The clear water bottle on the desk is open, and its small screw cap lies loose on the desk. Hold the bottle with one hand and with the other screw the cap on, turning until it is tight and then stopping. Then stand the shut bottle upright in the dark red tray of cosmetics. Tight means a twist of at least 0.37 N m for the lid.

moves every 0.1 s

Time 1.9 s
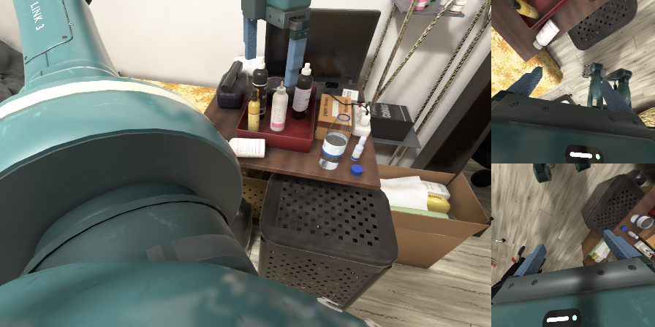C545 R580537288500600499447500585110e593495215 L511548359500600501553500415110e439512348

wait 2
L500500501
L499500503500499499500
L498500506500498498500
L497500508499497497500e494506499
L496500510499497497500
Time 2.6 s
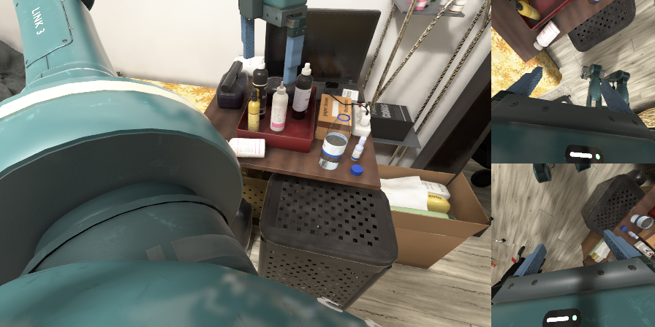C545 R580537288500600499447500585110e593495215 L510548361503600500555498417110e437514348

L496500511499497497500
L496501512499496496500e496511501
L495502514499495496500e494511500
L495502515499495495500e495514501
L496503516498496495500e496517502
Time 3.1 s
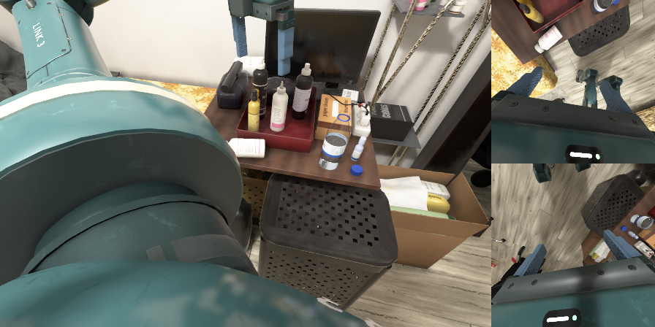C545 R580538288500600499447500585110e594495215 L507548368511599499561492421110e435521348

L497505517498496495500e499517503
L498506517498496495500
L500507517497496495500e501519504
L502508517497497495500e503519505
L505509517497498495500e507519507
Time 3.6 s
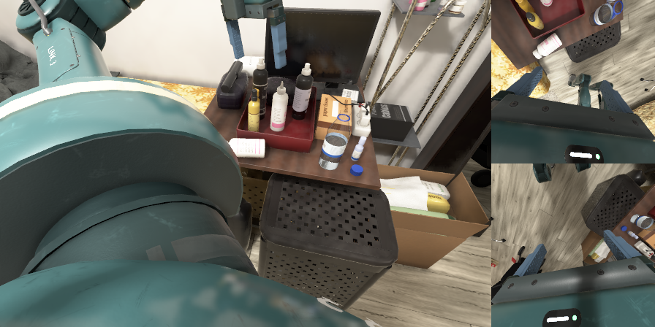C545 R580537288500600499447500585110e594495215 L507551377520598494565482426110e435531350

L509509515498498495500e511519507
L512509514498499496500e514519508
Re500498500 L515509513498500497500e517516509
Re500500500 L520509512498501498500e520512510
L524509511499501499500e523509511
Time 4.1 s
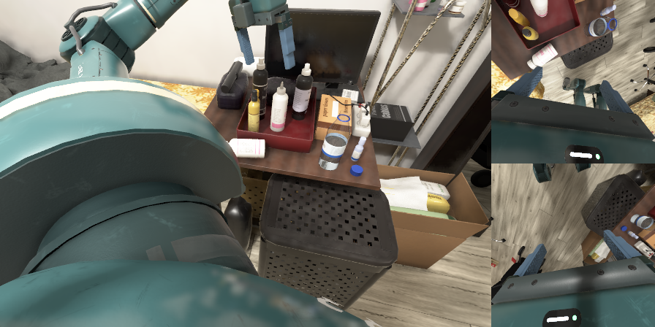C545 R580538288500600499447500585110e594495215 L513556384527596490564474428110e443540354

L527509509499502500500e525508510
L529507507500503501500e528503510
L531505506501503502500e530498510
L532502506503503503500e530492509
Re500501500 L531498506505502504500e531488507
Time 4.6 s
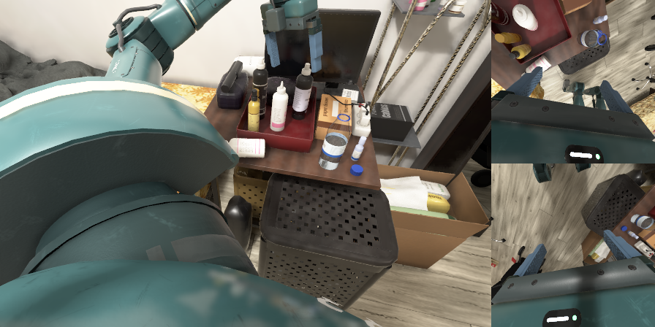C545 R580538288500600499447500585110e593495215 L529560388524596489561476425110e458540360

Re500500500 L529494506506502505500e531484505
L527490507508502506500e530481503
L525485509510501506500e528477501
L521481510511499506500e525473499
L518478509510497506500e524471497
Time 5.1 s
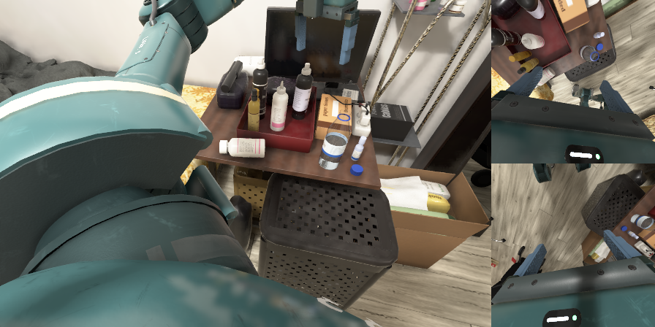C545 R580537288500600499447500585110e593495215 L542553392513599503562494421110e473529361

L517477507509493506500e522470494
L518478503507486505500e523471492
L519484496504479503500e524475492
L519492490499475501500e522482492
L518500487496476499500e518488494
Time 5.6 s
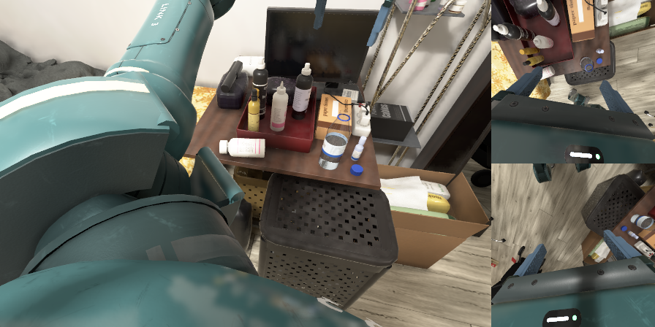C545 R580537288500600499447500585110e593495215 L552544392503599513581505442110e486515357

L515504487495478499500e515493495
L514505486495480499500e513496496
L512505487495482499500e511497497
L511506488496484500500
L509506490496487500500
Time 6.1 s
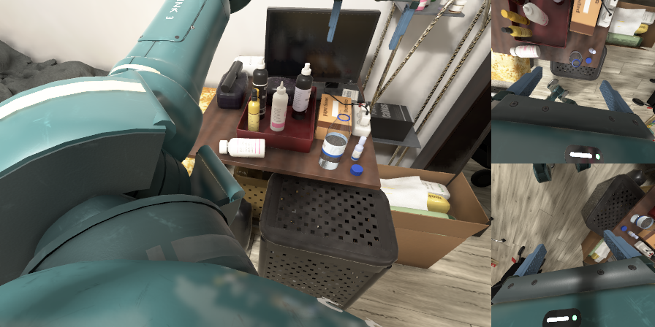C545 R580537288500600499447500585110e593495215 L559547386501600505596501474110e492513355

L508505490496489500500
L506503493497491500500
L504502494498493500500
L503502496499496500500
hold
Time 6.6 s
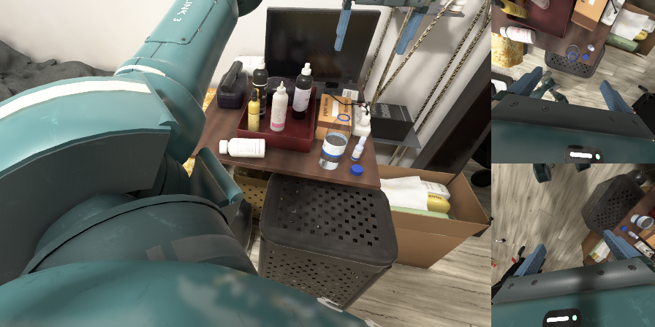C545 R580537288500600499447500585110e593495215 L562548382500600500599500488110e495514355

hold
L500500500500500500500
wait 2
R500501500 L500501500
R500506500e500506500 L500506500e500503499
R500514500e500514500 L500514500e500511499
R500521500e500521500 L500520500e500519499
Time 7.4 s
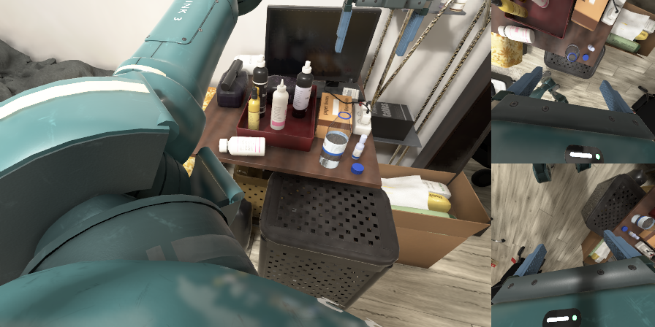C545 R580538288500600499447500585110e594495215 L562549382500600500599500489110e495513355

R500526500e501524500 L500525500e500524501
R500527500e501524500 L500527500e500525501
R500525500e501523500 L500526500e500524501
R500522500e500522500 L500523500e500522500
R500522500e500522500 L500521500e500522500
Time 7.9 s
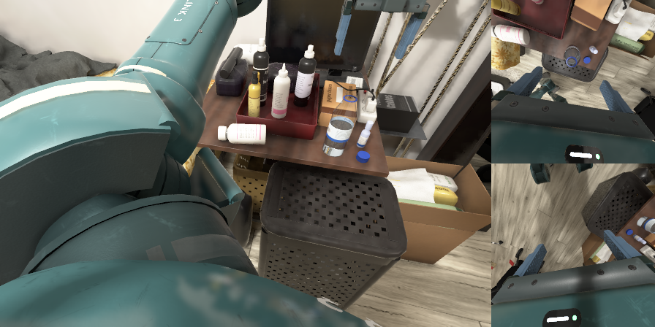C545 R580539288500600499447500585110e594496215 L562550382500600500599500488110e495514355

R500522500e500522500 L500522500e500522500
R500521500e500522500 L500521500e500522500
R500520500e500521500 L500521500e501521500
R500520500e500521500 L500520500e501520500
R500517500e499519500 L500517500e501519499
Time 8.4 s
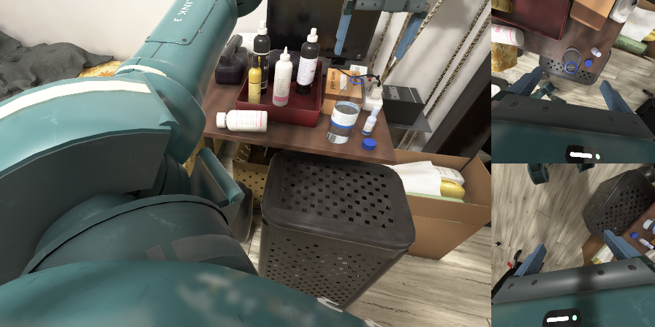C545 R580539288500600499447500585110e594496215 L562550382500600500599500488110e495514355

R500511500e498514500 L500510500e502514498
hold
hold
hold
R500501500
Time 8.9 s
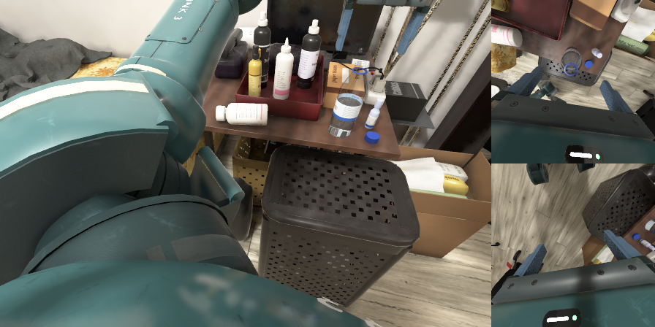C545 R580537288500600499447500585110e593495215 L562548382500600500599500488110e495513354

hold
R498503504501500502500 L499501500500500500495
R494509511504501505500 L499503500
R486517522508503509500 L499505500500500500495
R478525534512505515500 L499506500500500500495
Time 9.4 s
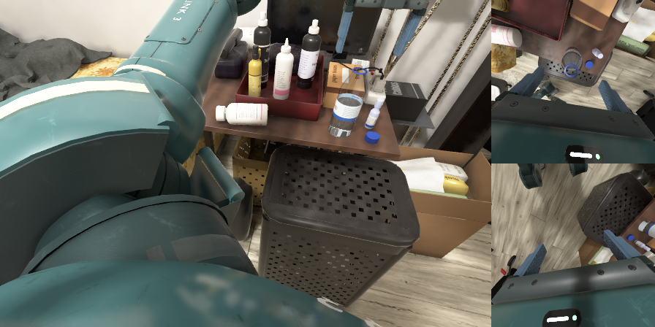C545 R577541292493600505449492586110e595498216 L562549382500600500599500488104e495514355

R472529543514507520496 L498506500
R469528546515509523500 L498506501500500500495
R468523545515511524500e509533512 L499505500
R469520544514512524500 L499505500500500500495
R471516543514513525497 L499508500
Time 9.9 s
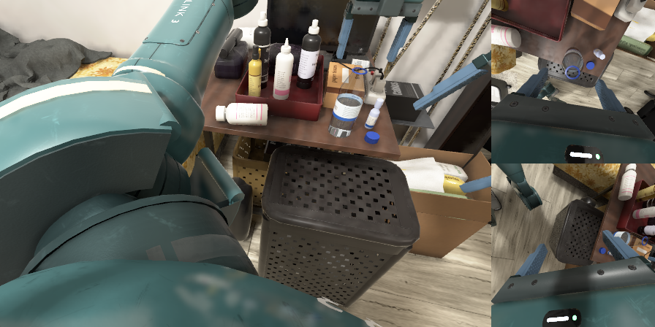C545 R561554315459585533475455585106e600515224 L561552382500600500599500488090e493515356

R473512541513515525500 L499511500499500500495
R477509539511516526500 L499513500
R481507537510516526500 L499513500500500500495
R486505535510517526496 L499511500
R490504533509519526500 L500506500500500500495
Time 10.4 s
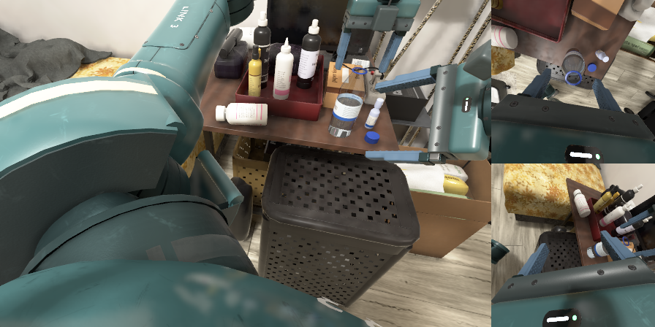C545 R550559335441552561524438575099e601534228 L561558382500600500599500488080e492518357

R494504531507520526500
R499505529506520527500 L501500500500500500495
R504506526506520526497
R509509523505521526500 L500500500500500500495
R512511520504522526500
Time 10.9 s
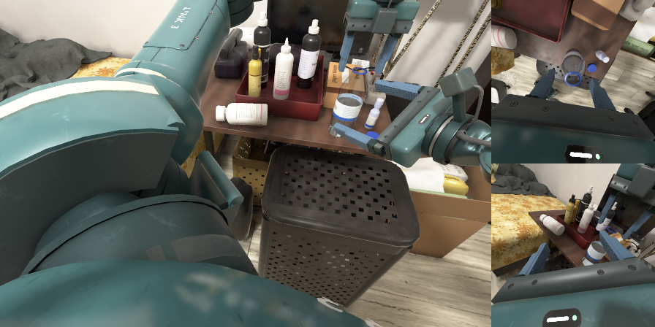C545 R550562349451518586574455551096e598550230 L561559382500600500599500489065e492518357

R516515517503522526500 L499500500500500500495
R518517513502522525497e494510505 L500500500
R520520509501522523500e493511506 L500500500500500500495
R518520505500519519500
R514516502500514514500 L500500500500500500495
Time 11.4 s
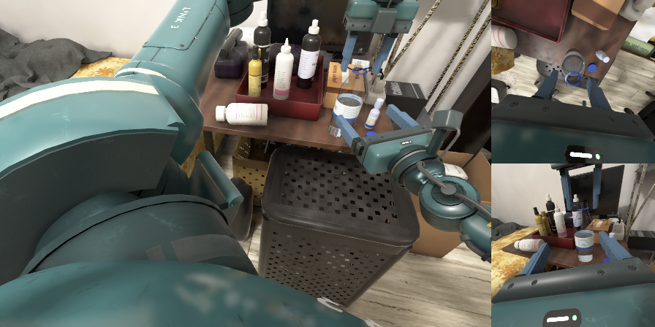C545 R559571356484501599598493516093e595556233 L561559382500600500599500488055e492518357

R508510501500509508500
L500500500500500500495
R501501500500501501500
L500500500500500500495
hold
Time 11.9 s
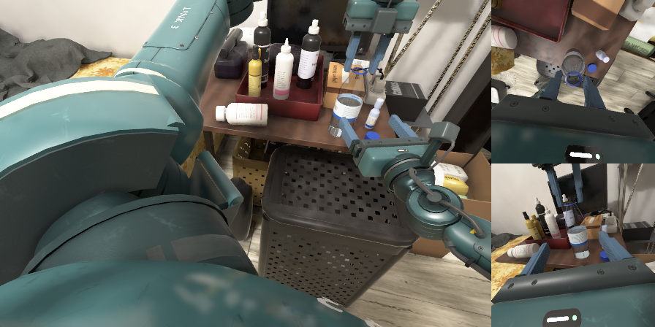C545 R561574356492500600600500508093e594559233 L561559382500600500599500488040e492518357

L500500500500500500495
hold
L500500500500500500495
hold
L500500500500500500495
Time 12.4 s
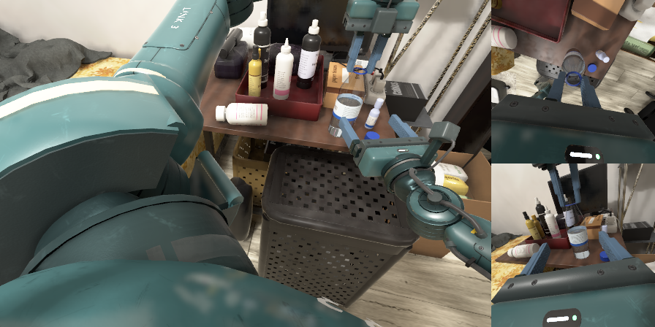C545 R561573356492500600600500508093e594559233 L561559382500600500599500489030e492518357

hold
L500500500500500500495
hold
L500500500500500500495
hold
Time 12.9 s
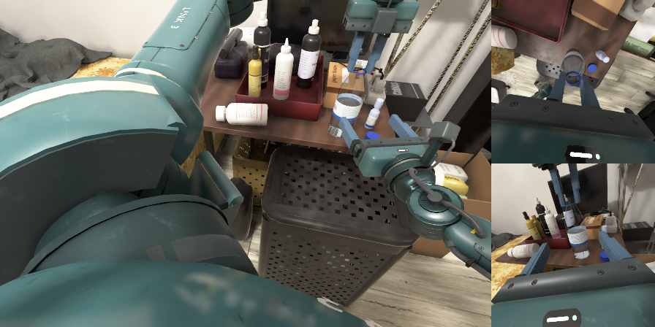C545 R561573356492500600600500508093e594559233 L561559382500600500599500489027e492518357

L500500500500500500504
hold
hold
L500496499
L499492497
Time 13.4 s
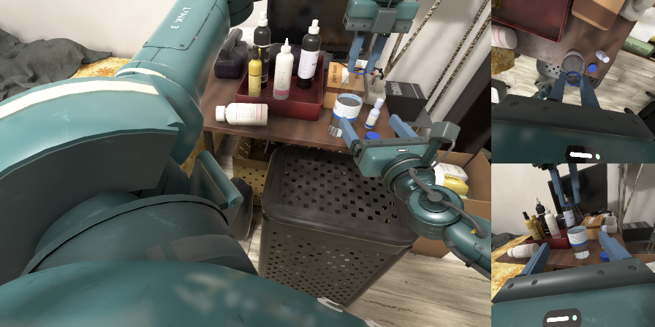C545 R561574356492500600600500508093e594559233 L561558382500600500599500489027e492518357

L497491488
L495494480500500500504
L496496480
L497498486
hold
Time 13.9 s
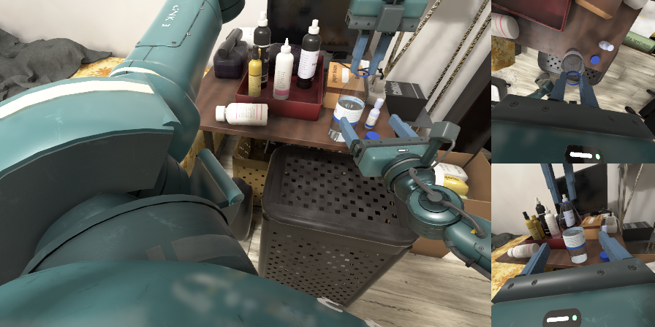C545 R561573356492500600600500508093e594559233 L559556374500600500599500488025e488517357

L499499498
hold
hold
R499501507500500500497 L500500500
R498502515500500500495
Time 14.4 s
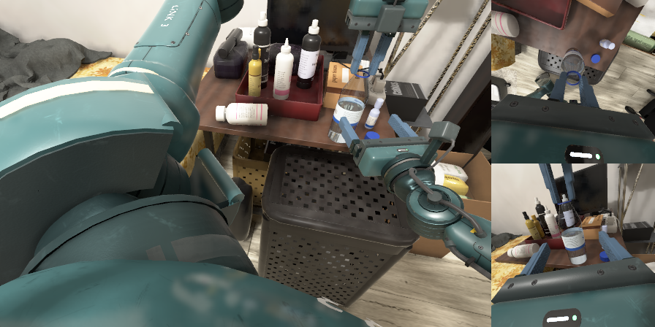C545 R561574357492500600600500508091e593559234 L559556374500600500599500488025e488517357

R496503526
R495504533500500500493
R494503535
R496502532500500500493
R498501525
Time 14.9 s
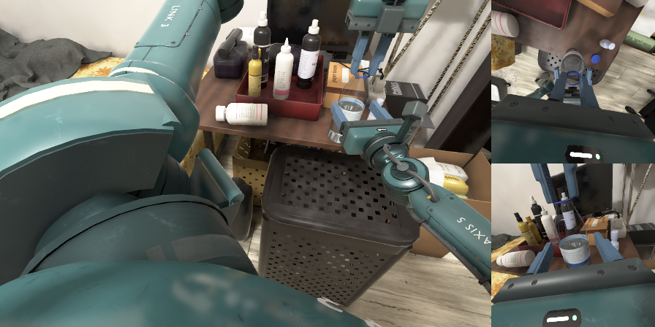C545 R558575373491500600600500509074e579565245 L559556374500600500599500488025e488517357

R499502517
R500501509
hold
hold
R499500500500500500493
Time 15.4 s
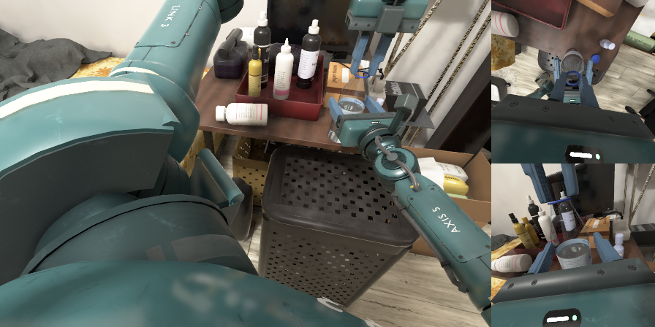C545 R558575377491500600600500509074e571568248 L559556374500600500599500488025e488517357

hold
R500499501500500500493
R500499501500500500493
R500500500500500500493
R500501499500500500493
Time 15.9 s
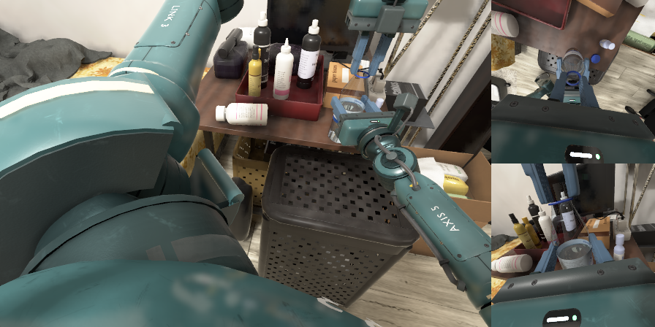C545 R558575378491500600600500509058e571568248 L559556374500600500599500488025e488517357

hold
R500500500
R500500500500500500493
R500500500500500500504
hold
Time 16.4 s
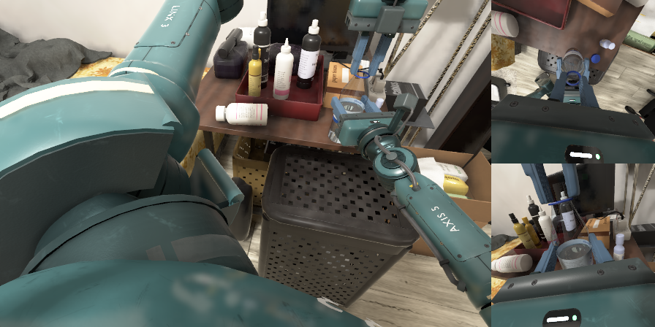C545 R558575378491500600600500509058e571568248 L559556374500600500599500488025e488517357

hold
hold
hold
hold
hold
L500499500500500500519
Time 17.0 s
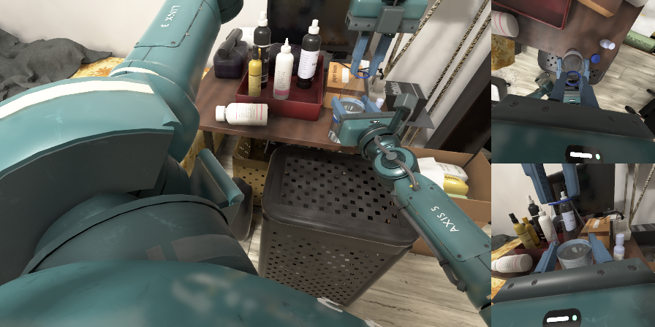C545 R558575378491500600600500509057e571568248 L559556374500600500599500488025e488517357

hold
R500499500500500500504
R500498500500500500504
hold
R500499500500500500504
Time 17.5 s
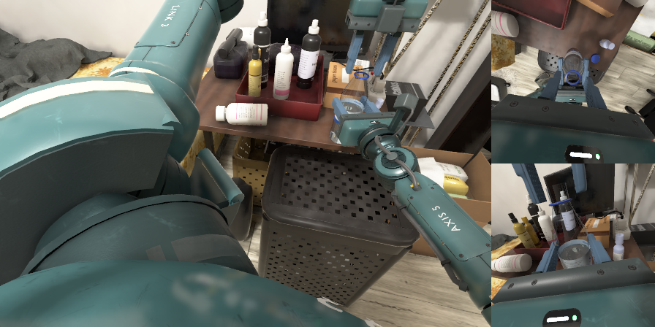C545 R558575378491500600600500509054e572568248 L559556374500600500599500488044e488517357

L500498500
L500492500
R497498499501500500504 L504484500500500500508e506490496
R493498496 L510477499e514486493
R485498491 L522479499
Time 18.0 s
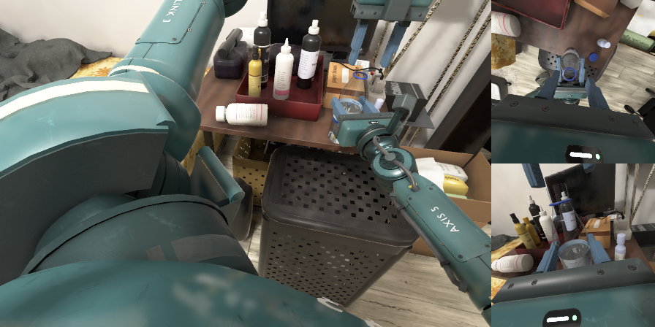C545 R557575377491500600600500509053e572567248 L561550374500600500599500488052e491514356

R476499486 L537490500
R469501482 L544507500
R467501481 L539523499
R472500484 L526536500
R479499488500500500500 L513546500
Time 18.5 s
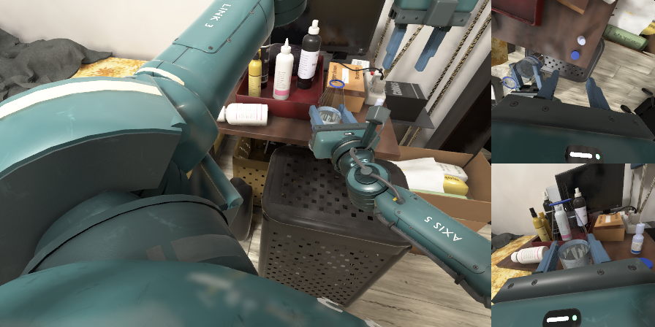C545 R542576368491500600600500509053e579561247 L579556374500600499599500488052e510516350

R490499494 L503550500501500500503e496520508
R496500498 L500551500e494519508
R499500500500500500500 L500549499e494517506
L499544499
R500499500 L499534500
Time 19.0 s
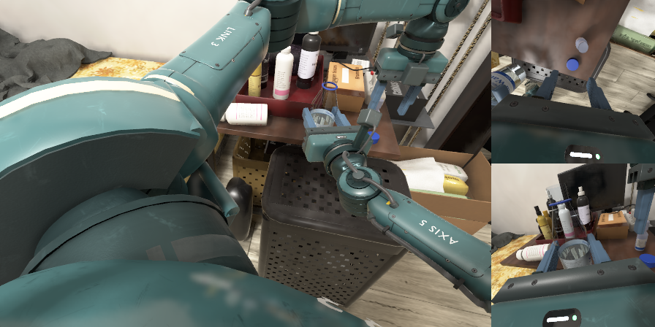C545 R539576367492500600600500508053e579561247 L580581373499600500599501488055e508526353

L500522500
L500512500
hold
hold
hold
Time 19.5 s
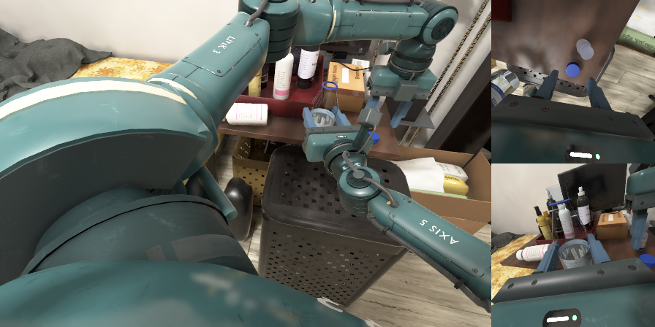C545 R540575367492500600600500508053e579561247 L580587374500600500599500489055e508529353

hold
hold
L500504500
L500509500500500500497
L499517500
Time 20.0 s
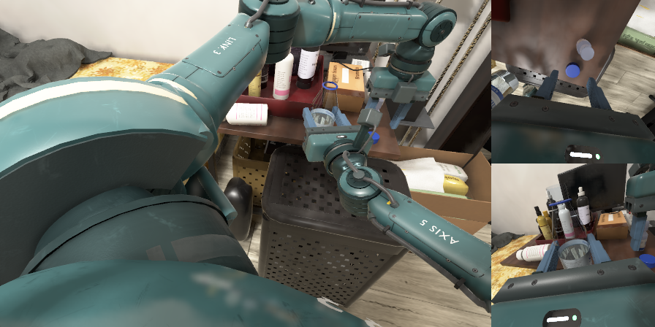C545 R540575367492500600600500508053e579561247 L580589374500600500599500489052e508530354

L499520500500500500497
L499520500
L499517500
L499513500
L500509500
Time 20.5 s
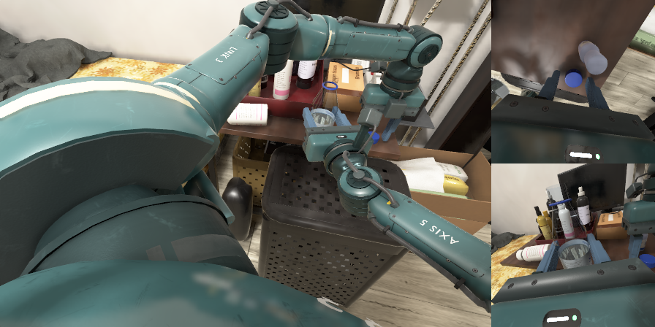C545 R540575367492500600600500508053e579561247 L579598374499600500599501489049e508534354

L500505500
L500502500500500500497
L500500500
hold
L500500500500500500492
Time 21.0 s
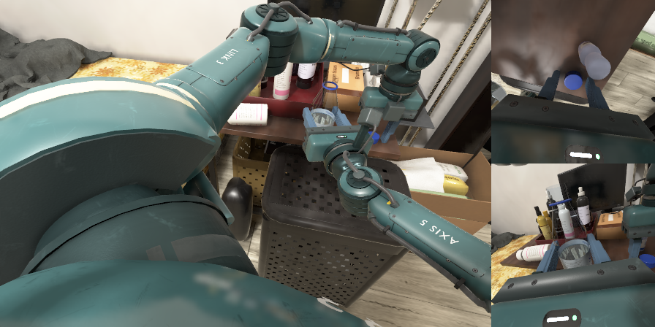C545 R540575367492500600600500508053e579561247 L579600374500600500599500489049e508535354

hold
L500500500500500500492
L500500499500500500492
L500500499500500500492
L500500500500500500492
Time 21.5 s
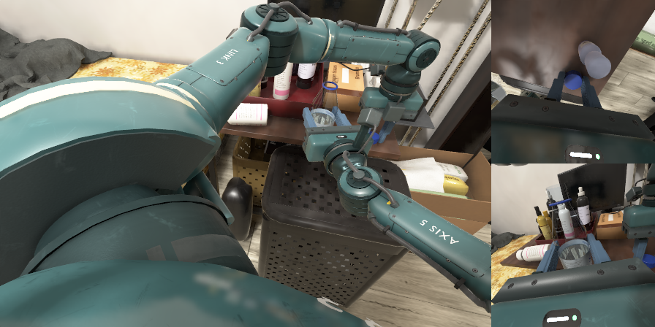C545 R540575367492500600600500508053e579561247 L579600374500600500599500489031e508535354

hold
hold
L500500500500500500492
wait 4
R500499500500500500492 L500494500
L500486500500499500500
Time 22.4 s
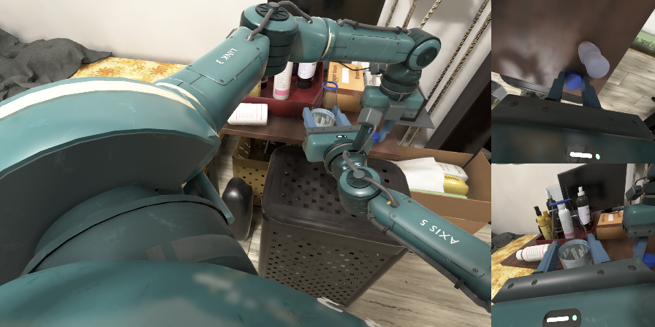C545 R540575367492500600600500508052e579560247 L579598374500600500599500489030e508535354

L500472500500498500500e498484499
Re500496502 L500462500500497500500
L500453500500495500500
L501451500500491500500
L501454501500484500500
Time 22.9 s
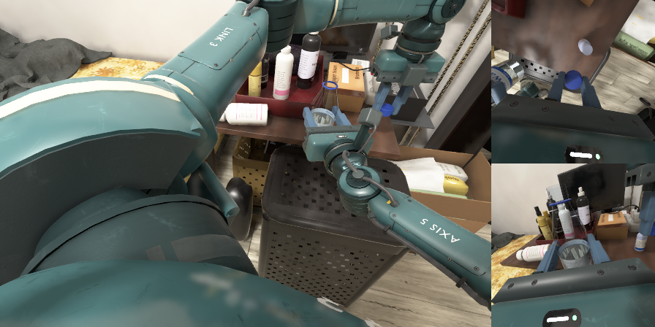C545 R540575367492500600600500508052e579559247 L579577374500600500600500500030e507525353

L500457500500476500500
L500459500500472500500
L500460500500471500500
L500461500500472500500
L498462501501471500500e505480491
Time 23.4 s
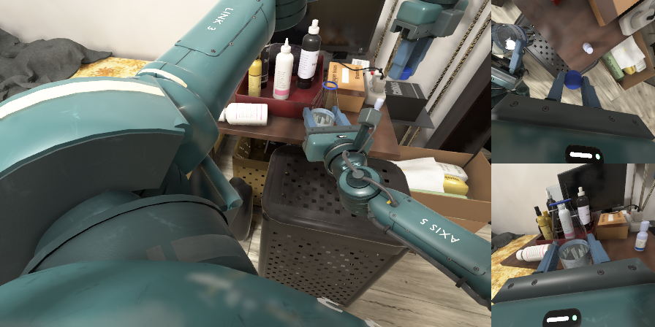C545 R540575367492500600600500508052e579559247 L579555374500600499588500548030e510516350

L493468500501472501500
R501500500 L488475500501472501500
R504500503 L483484501500472500500
R510499506 L480490501500471500500
R519499512 L476495500500471500500
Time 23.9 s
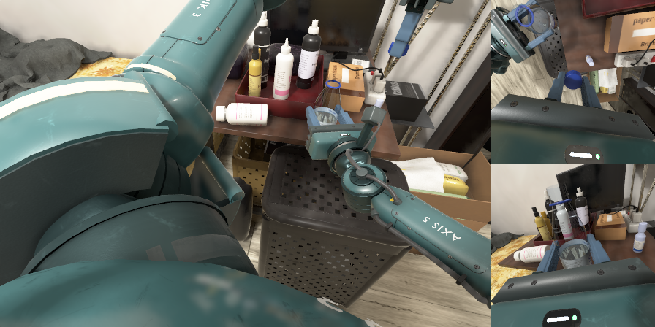C545 R542575368492500600600500508052e579560247 L571545374499600500552500585030e505510350

R529499516 L474498500500472500500e470496510
R533499519 L474500500500473500500
R531499518 L476501500500476500500
R524500513 L482501500500482500500
R516501508 L488501500500488500500
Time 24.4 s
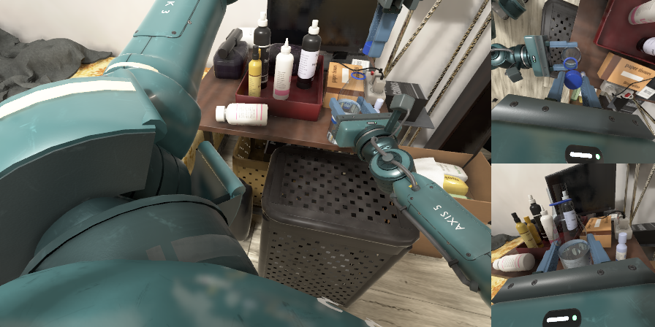C545 R557575377491500600600500509052e574565248 L560546374500600500514500599030e491510354

R508501504 L495500499500494501500
L498500500
hold
hold
hold
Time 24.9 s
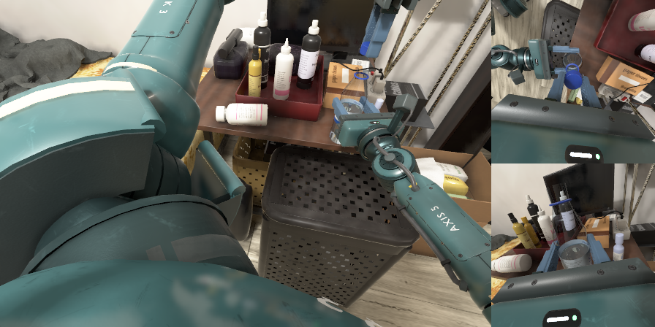C545 R558576378492500600600500508052e572567249 L559546374499600500511500599030e490510355

hold
R500498500
hold
hold
hold
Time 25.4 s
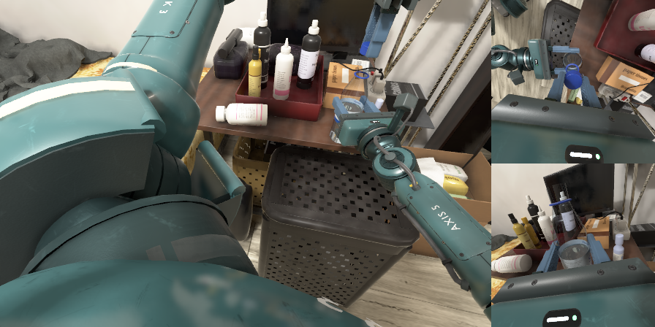C545 R558575378492500600600500508052e572567249 L559546374499600500511500599030e490510355

L500504499
L500508499
L500512499
L500513498
L501512498
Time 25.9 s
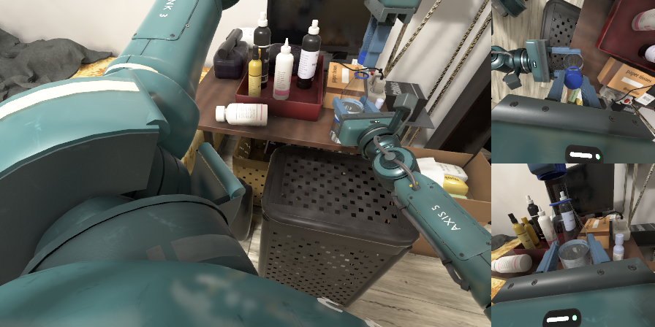C545 R558575378492500600600500508052e572567249 L559551373499600500511500599030e489512356

L501509499
L500506500
L499505500
L499504500
hold
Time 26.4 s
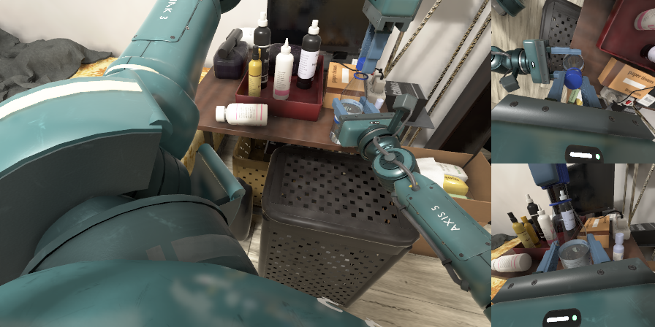C545 R558576378492501600600500508052e572567249 L559553373500600500511500599030e488513356

L500503500
hold
hold
R499497499 L501501501
L501499501
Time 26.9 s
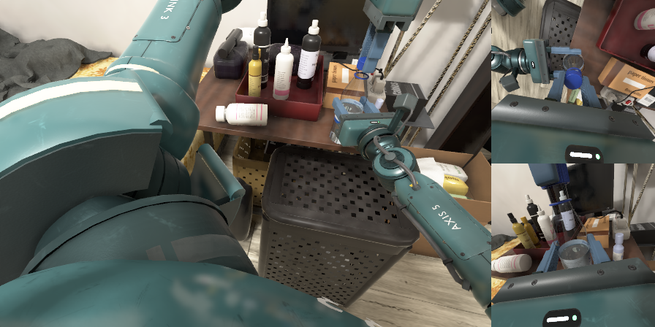C545 R558575378492501600600500508052e572566249 L559553373499600500511500599030e489513356

L500499502
hold
L498499501
L497500500
L497500499
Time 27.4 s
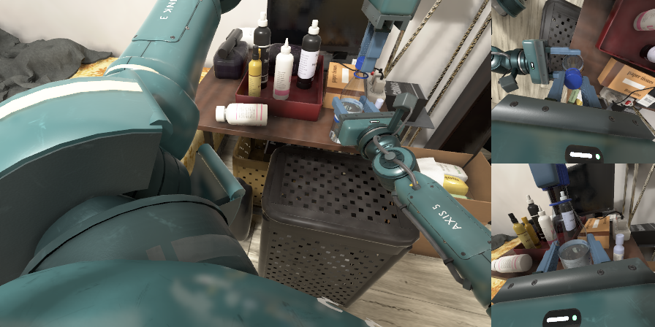C545 R558575378492500600600500508052e572566249 L559553374499600500511501599030e488513356

L498500498
L500499497
L501499497
L502499498
L503500499
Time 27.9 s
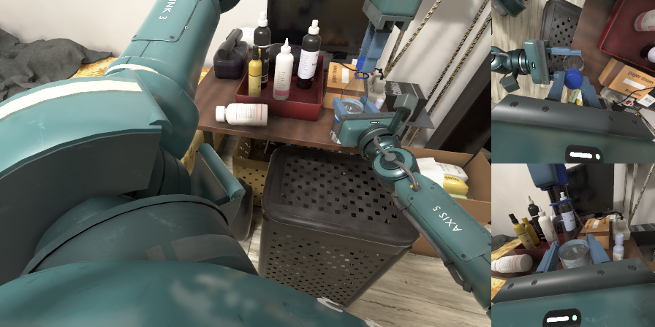C545 R558575377492500600600500508052e572567248 L559552373499600500511500599030e488513356

R500500501 L503500500
L503500501
L501500502
L500501502
L499502501
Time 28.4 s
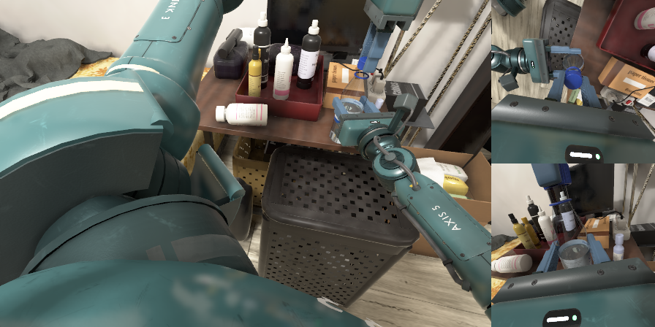C545 R558575378492500600600500508052e572567249 L560553373499600500511500599030e489513356

L498503499e497499500
L498503499e497499500
Le498500500
hold
hold
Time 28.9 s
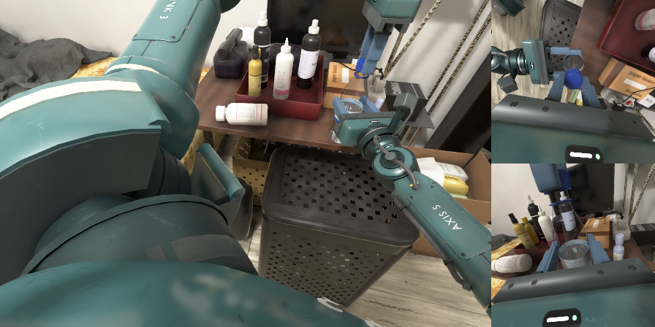C545 R558575378492500600600500508052e572566249 L559554373499600500511500599030e488513356

L500503500
L500505500500502500500
L499505499500513500500
L499502499500526500500
L499501499499540500500e498500500
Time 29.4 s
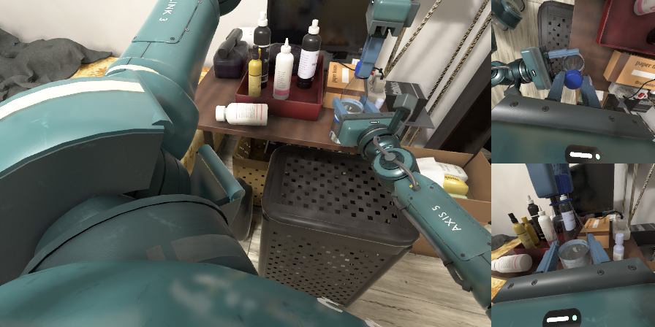C545 R558575377492500600600500508052e572567248 L559555373500600500535500594030e488514357

L499501499499551500500
L499501499499555500500
L499502498499556501500
L499501498499557501500e500503501
L499501498498557501500
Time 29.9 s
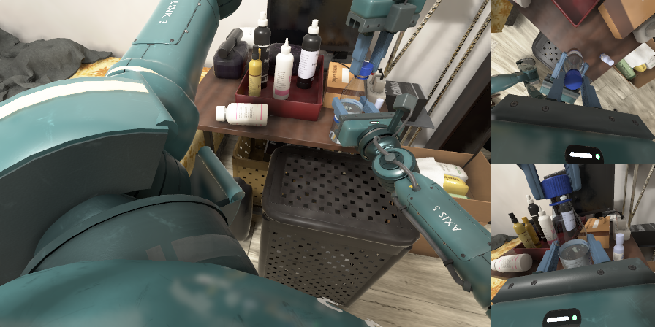C545 R558575377492500600600500508052e572567248 L559555373500600501598500522030e487516357

L498501499498557501500
L498502499498557501500e499503501
L498501499498556501500
L498501499498556501500
L498501499498556501500
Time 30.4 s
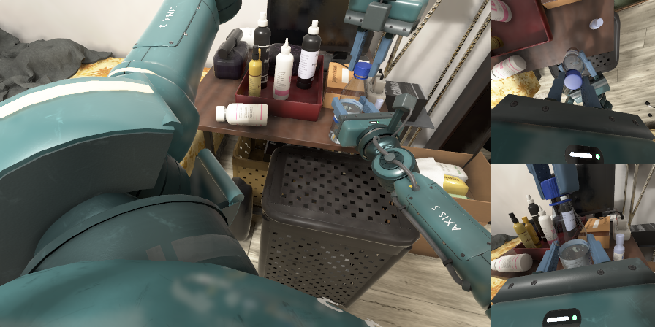C545 R558575377491500600600500509052e572567248 L558555373500600501570500429030e487517358

L498501500498557501500e500502500
L498501500498557501500
L499501500498557501500
L499501500499557501500e501503501
L499500500499556501500
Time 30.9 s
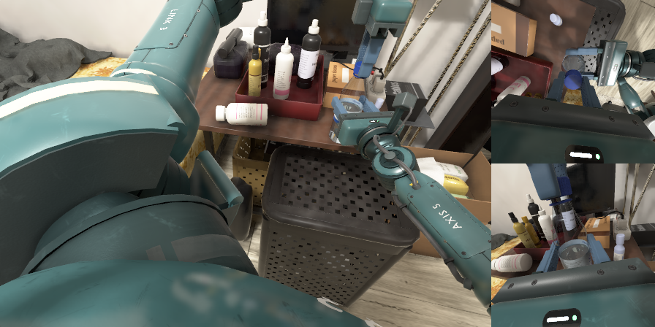C545 R558575378491501600600500509052e572566249 L558555374501600501476501403030e487519358

L499500500498557502500
L499501500498556502500e502500499
L499501500498557501500
L499500500499555501500
L500500500499552502500
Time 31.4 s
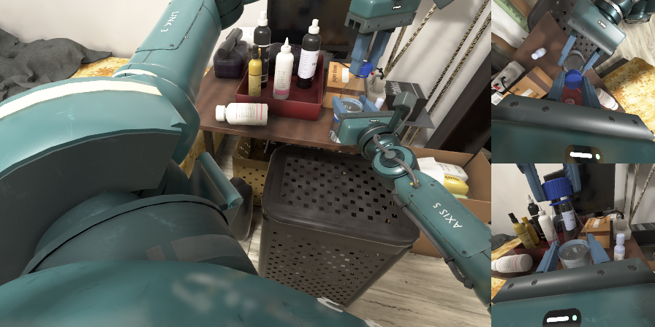C545 R558575378491501600600500509052e572566249 L559555374501600500405501468030e487520358

L500501500499545502500
L499501500499535502500e502498499
L499500500499526501500
L499500499499515501500
hold
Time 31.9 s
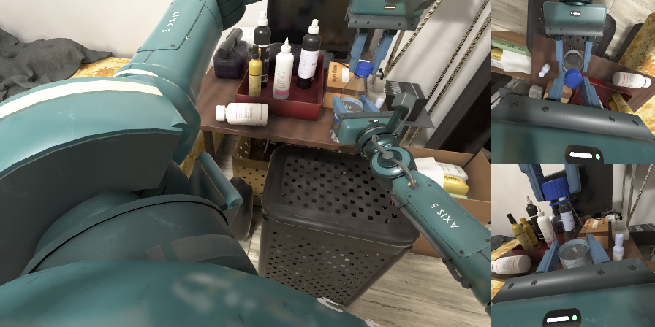C545 R558575378493500600600500507052e572566249 L559555374501600500401501512031e488520358

L499500499500503501500
L499500499
hold
R500499498500498500522
hold
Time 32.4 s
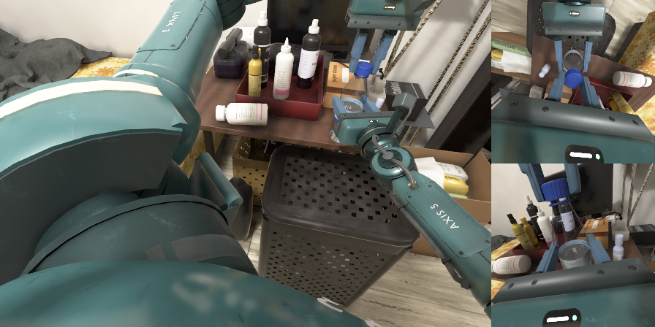C545 R558575378493499600600499507058e572566249 L559555374500600500401500514030e488520358

hold
hold
hold
hold
R499500499500500500503 L500498500
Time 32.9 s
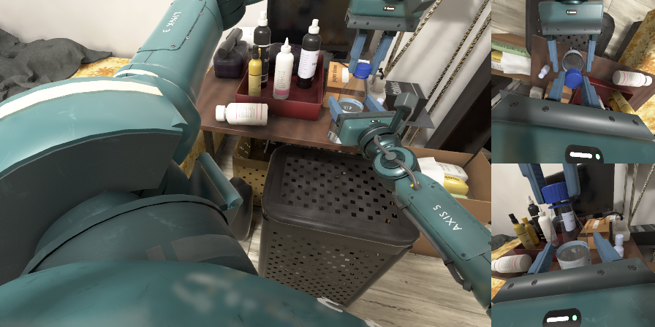C545 R558575377492500600600500508074e572567248 L558555374500600500401500514030e488520358

R500499496 L500493500500498500500
R501499491500500500511 L500486499500496500500
R502499482 L500474499500492500500
R502500473500500500511 L499464502500488500500
R503501469 L495462510500485500500e506481493
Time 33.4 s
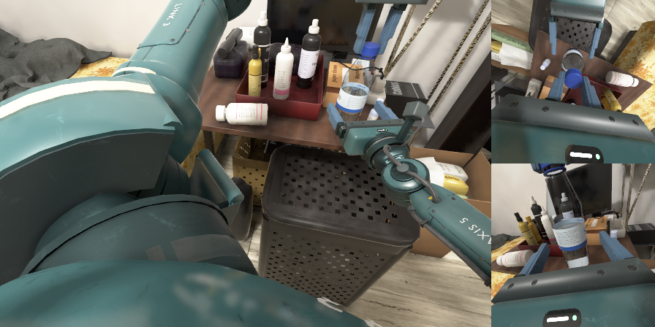C545 R559575369492500600600500508097e582562244 L558544375500600499400500501030e490516357

R503501470500500500505 L489470521501483500500e503480494
R501500478 L482482535501482500500e498487496
R501500486 L477493544500481500500e497494498
R500500494 L474499549500481500500
L473500550501482500500
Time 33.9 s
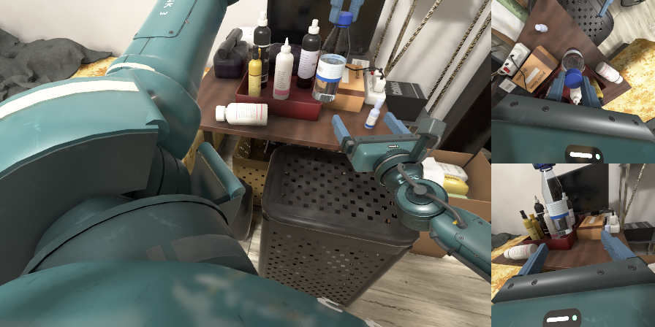C545 R559575360492500600600500508100e591560236 L547538395500600499405500468030e491511355

L476504545501484501500
L480511539501485501500
L488521524501491500500
L494530510501497500500
L498529502
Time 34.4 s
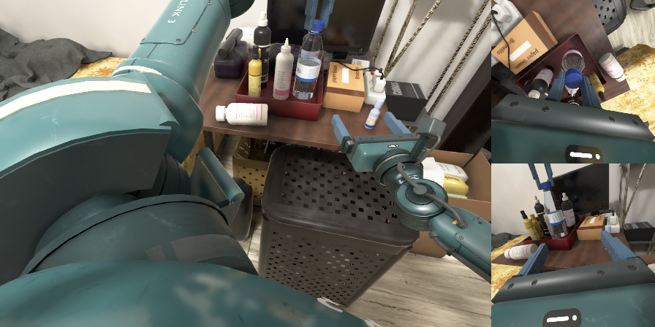C545 R559575360492500600600500508100e591560236 L540548408499600500412499452030e492515356

L500523500
L501516499
L500512499
L500510499
L500508499e497500501
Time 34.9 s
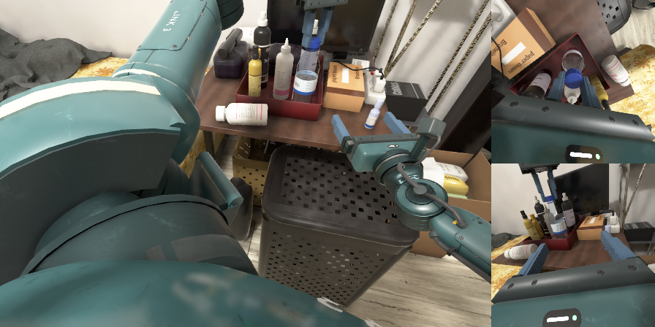C545 R559575360492500600600500508100e591560236 L540556408500600500412499452030e488519358

L500504500
hold
hold
hold
hold
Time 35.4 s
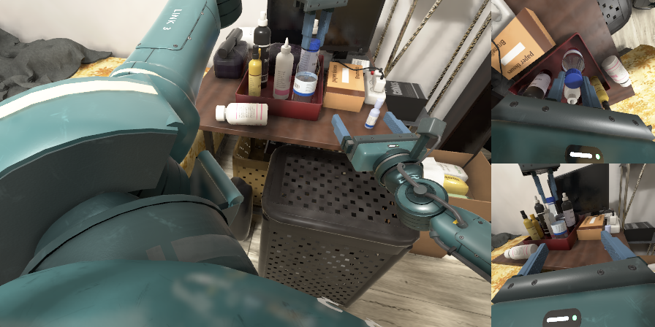C545 R559575360492500600600500508100e591560236 L540556408500600500412499452030e488519358

hold
hold
hold
L500501500500500500520
hold
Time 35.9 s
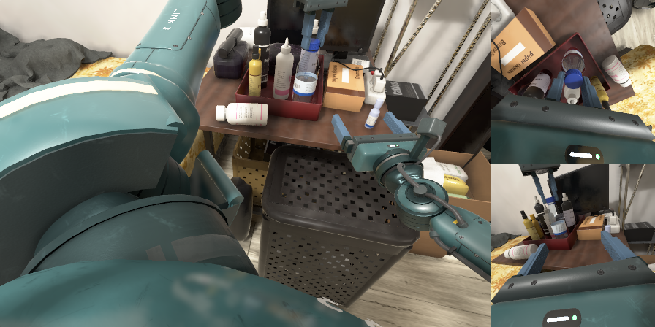C545 R559575360492500600600500508100e591560236 L540556408500600500412499452036e488519358

hold
hold
hold
hold
L500497500500500500503
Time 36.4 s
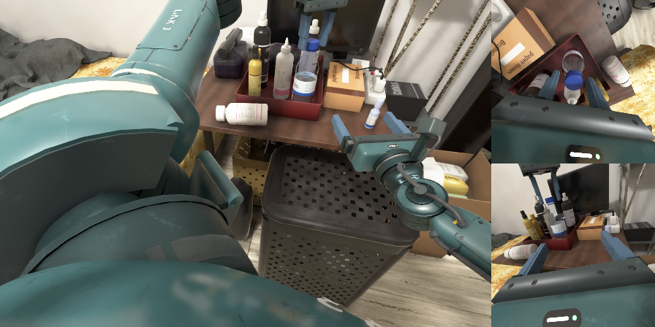C545 R559575360492500600600500508100e591560236 L540556408500600500412499452050e488519358

L500493500
L501484500500500500511
L500473500
L500465500500500500510
R500500500 L500464500
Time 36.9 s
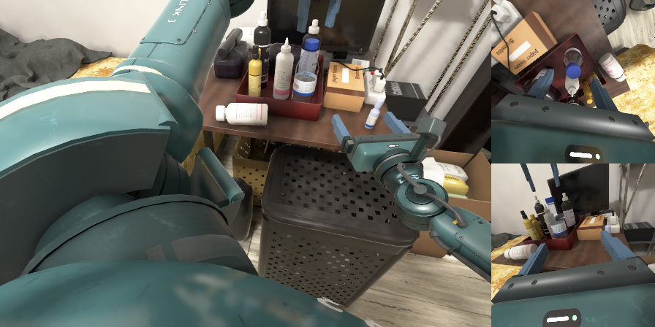C545 R559575360492500600600500508100e591560236 L540544408500600499412499452072e492515356

L501469501500500500504
L501479500
L500489500
hold
L500499500
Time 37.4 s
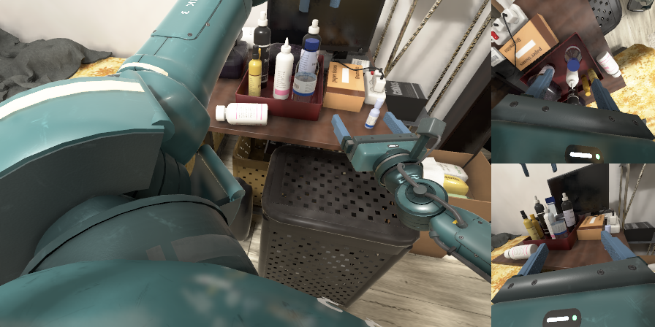C545 R559575360492500600600500508100e591560236 L540536408500600499412499452075e500510351

hold
hold
hold
hold
hold
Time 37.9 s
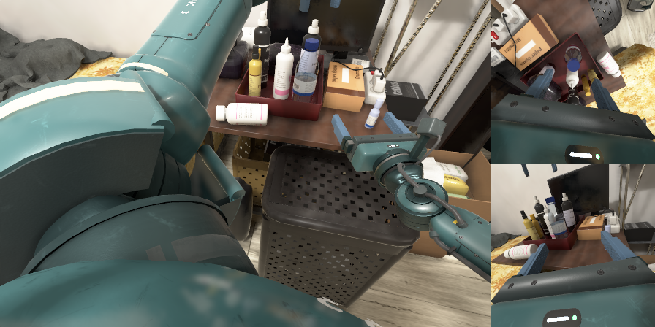C545 R559575360492500600600500508100e591560236 L540536408500600499412499452075e500510351

hold
hold
hold
hold
hold
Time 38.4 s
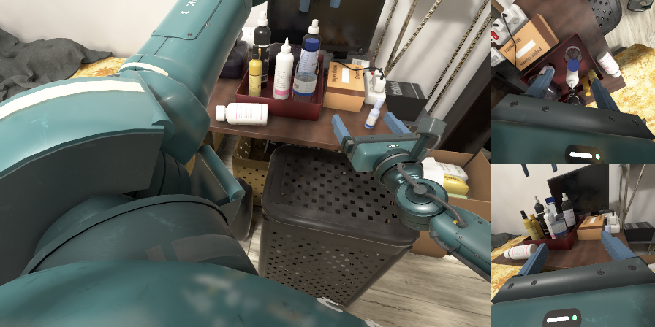C545 R559575360492500600600500508100e591560236 L540536408500600499412499452075e500510351

done
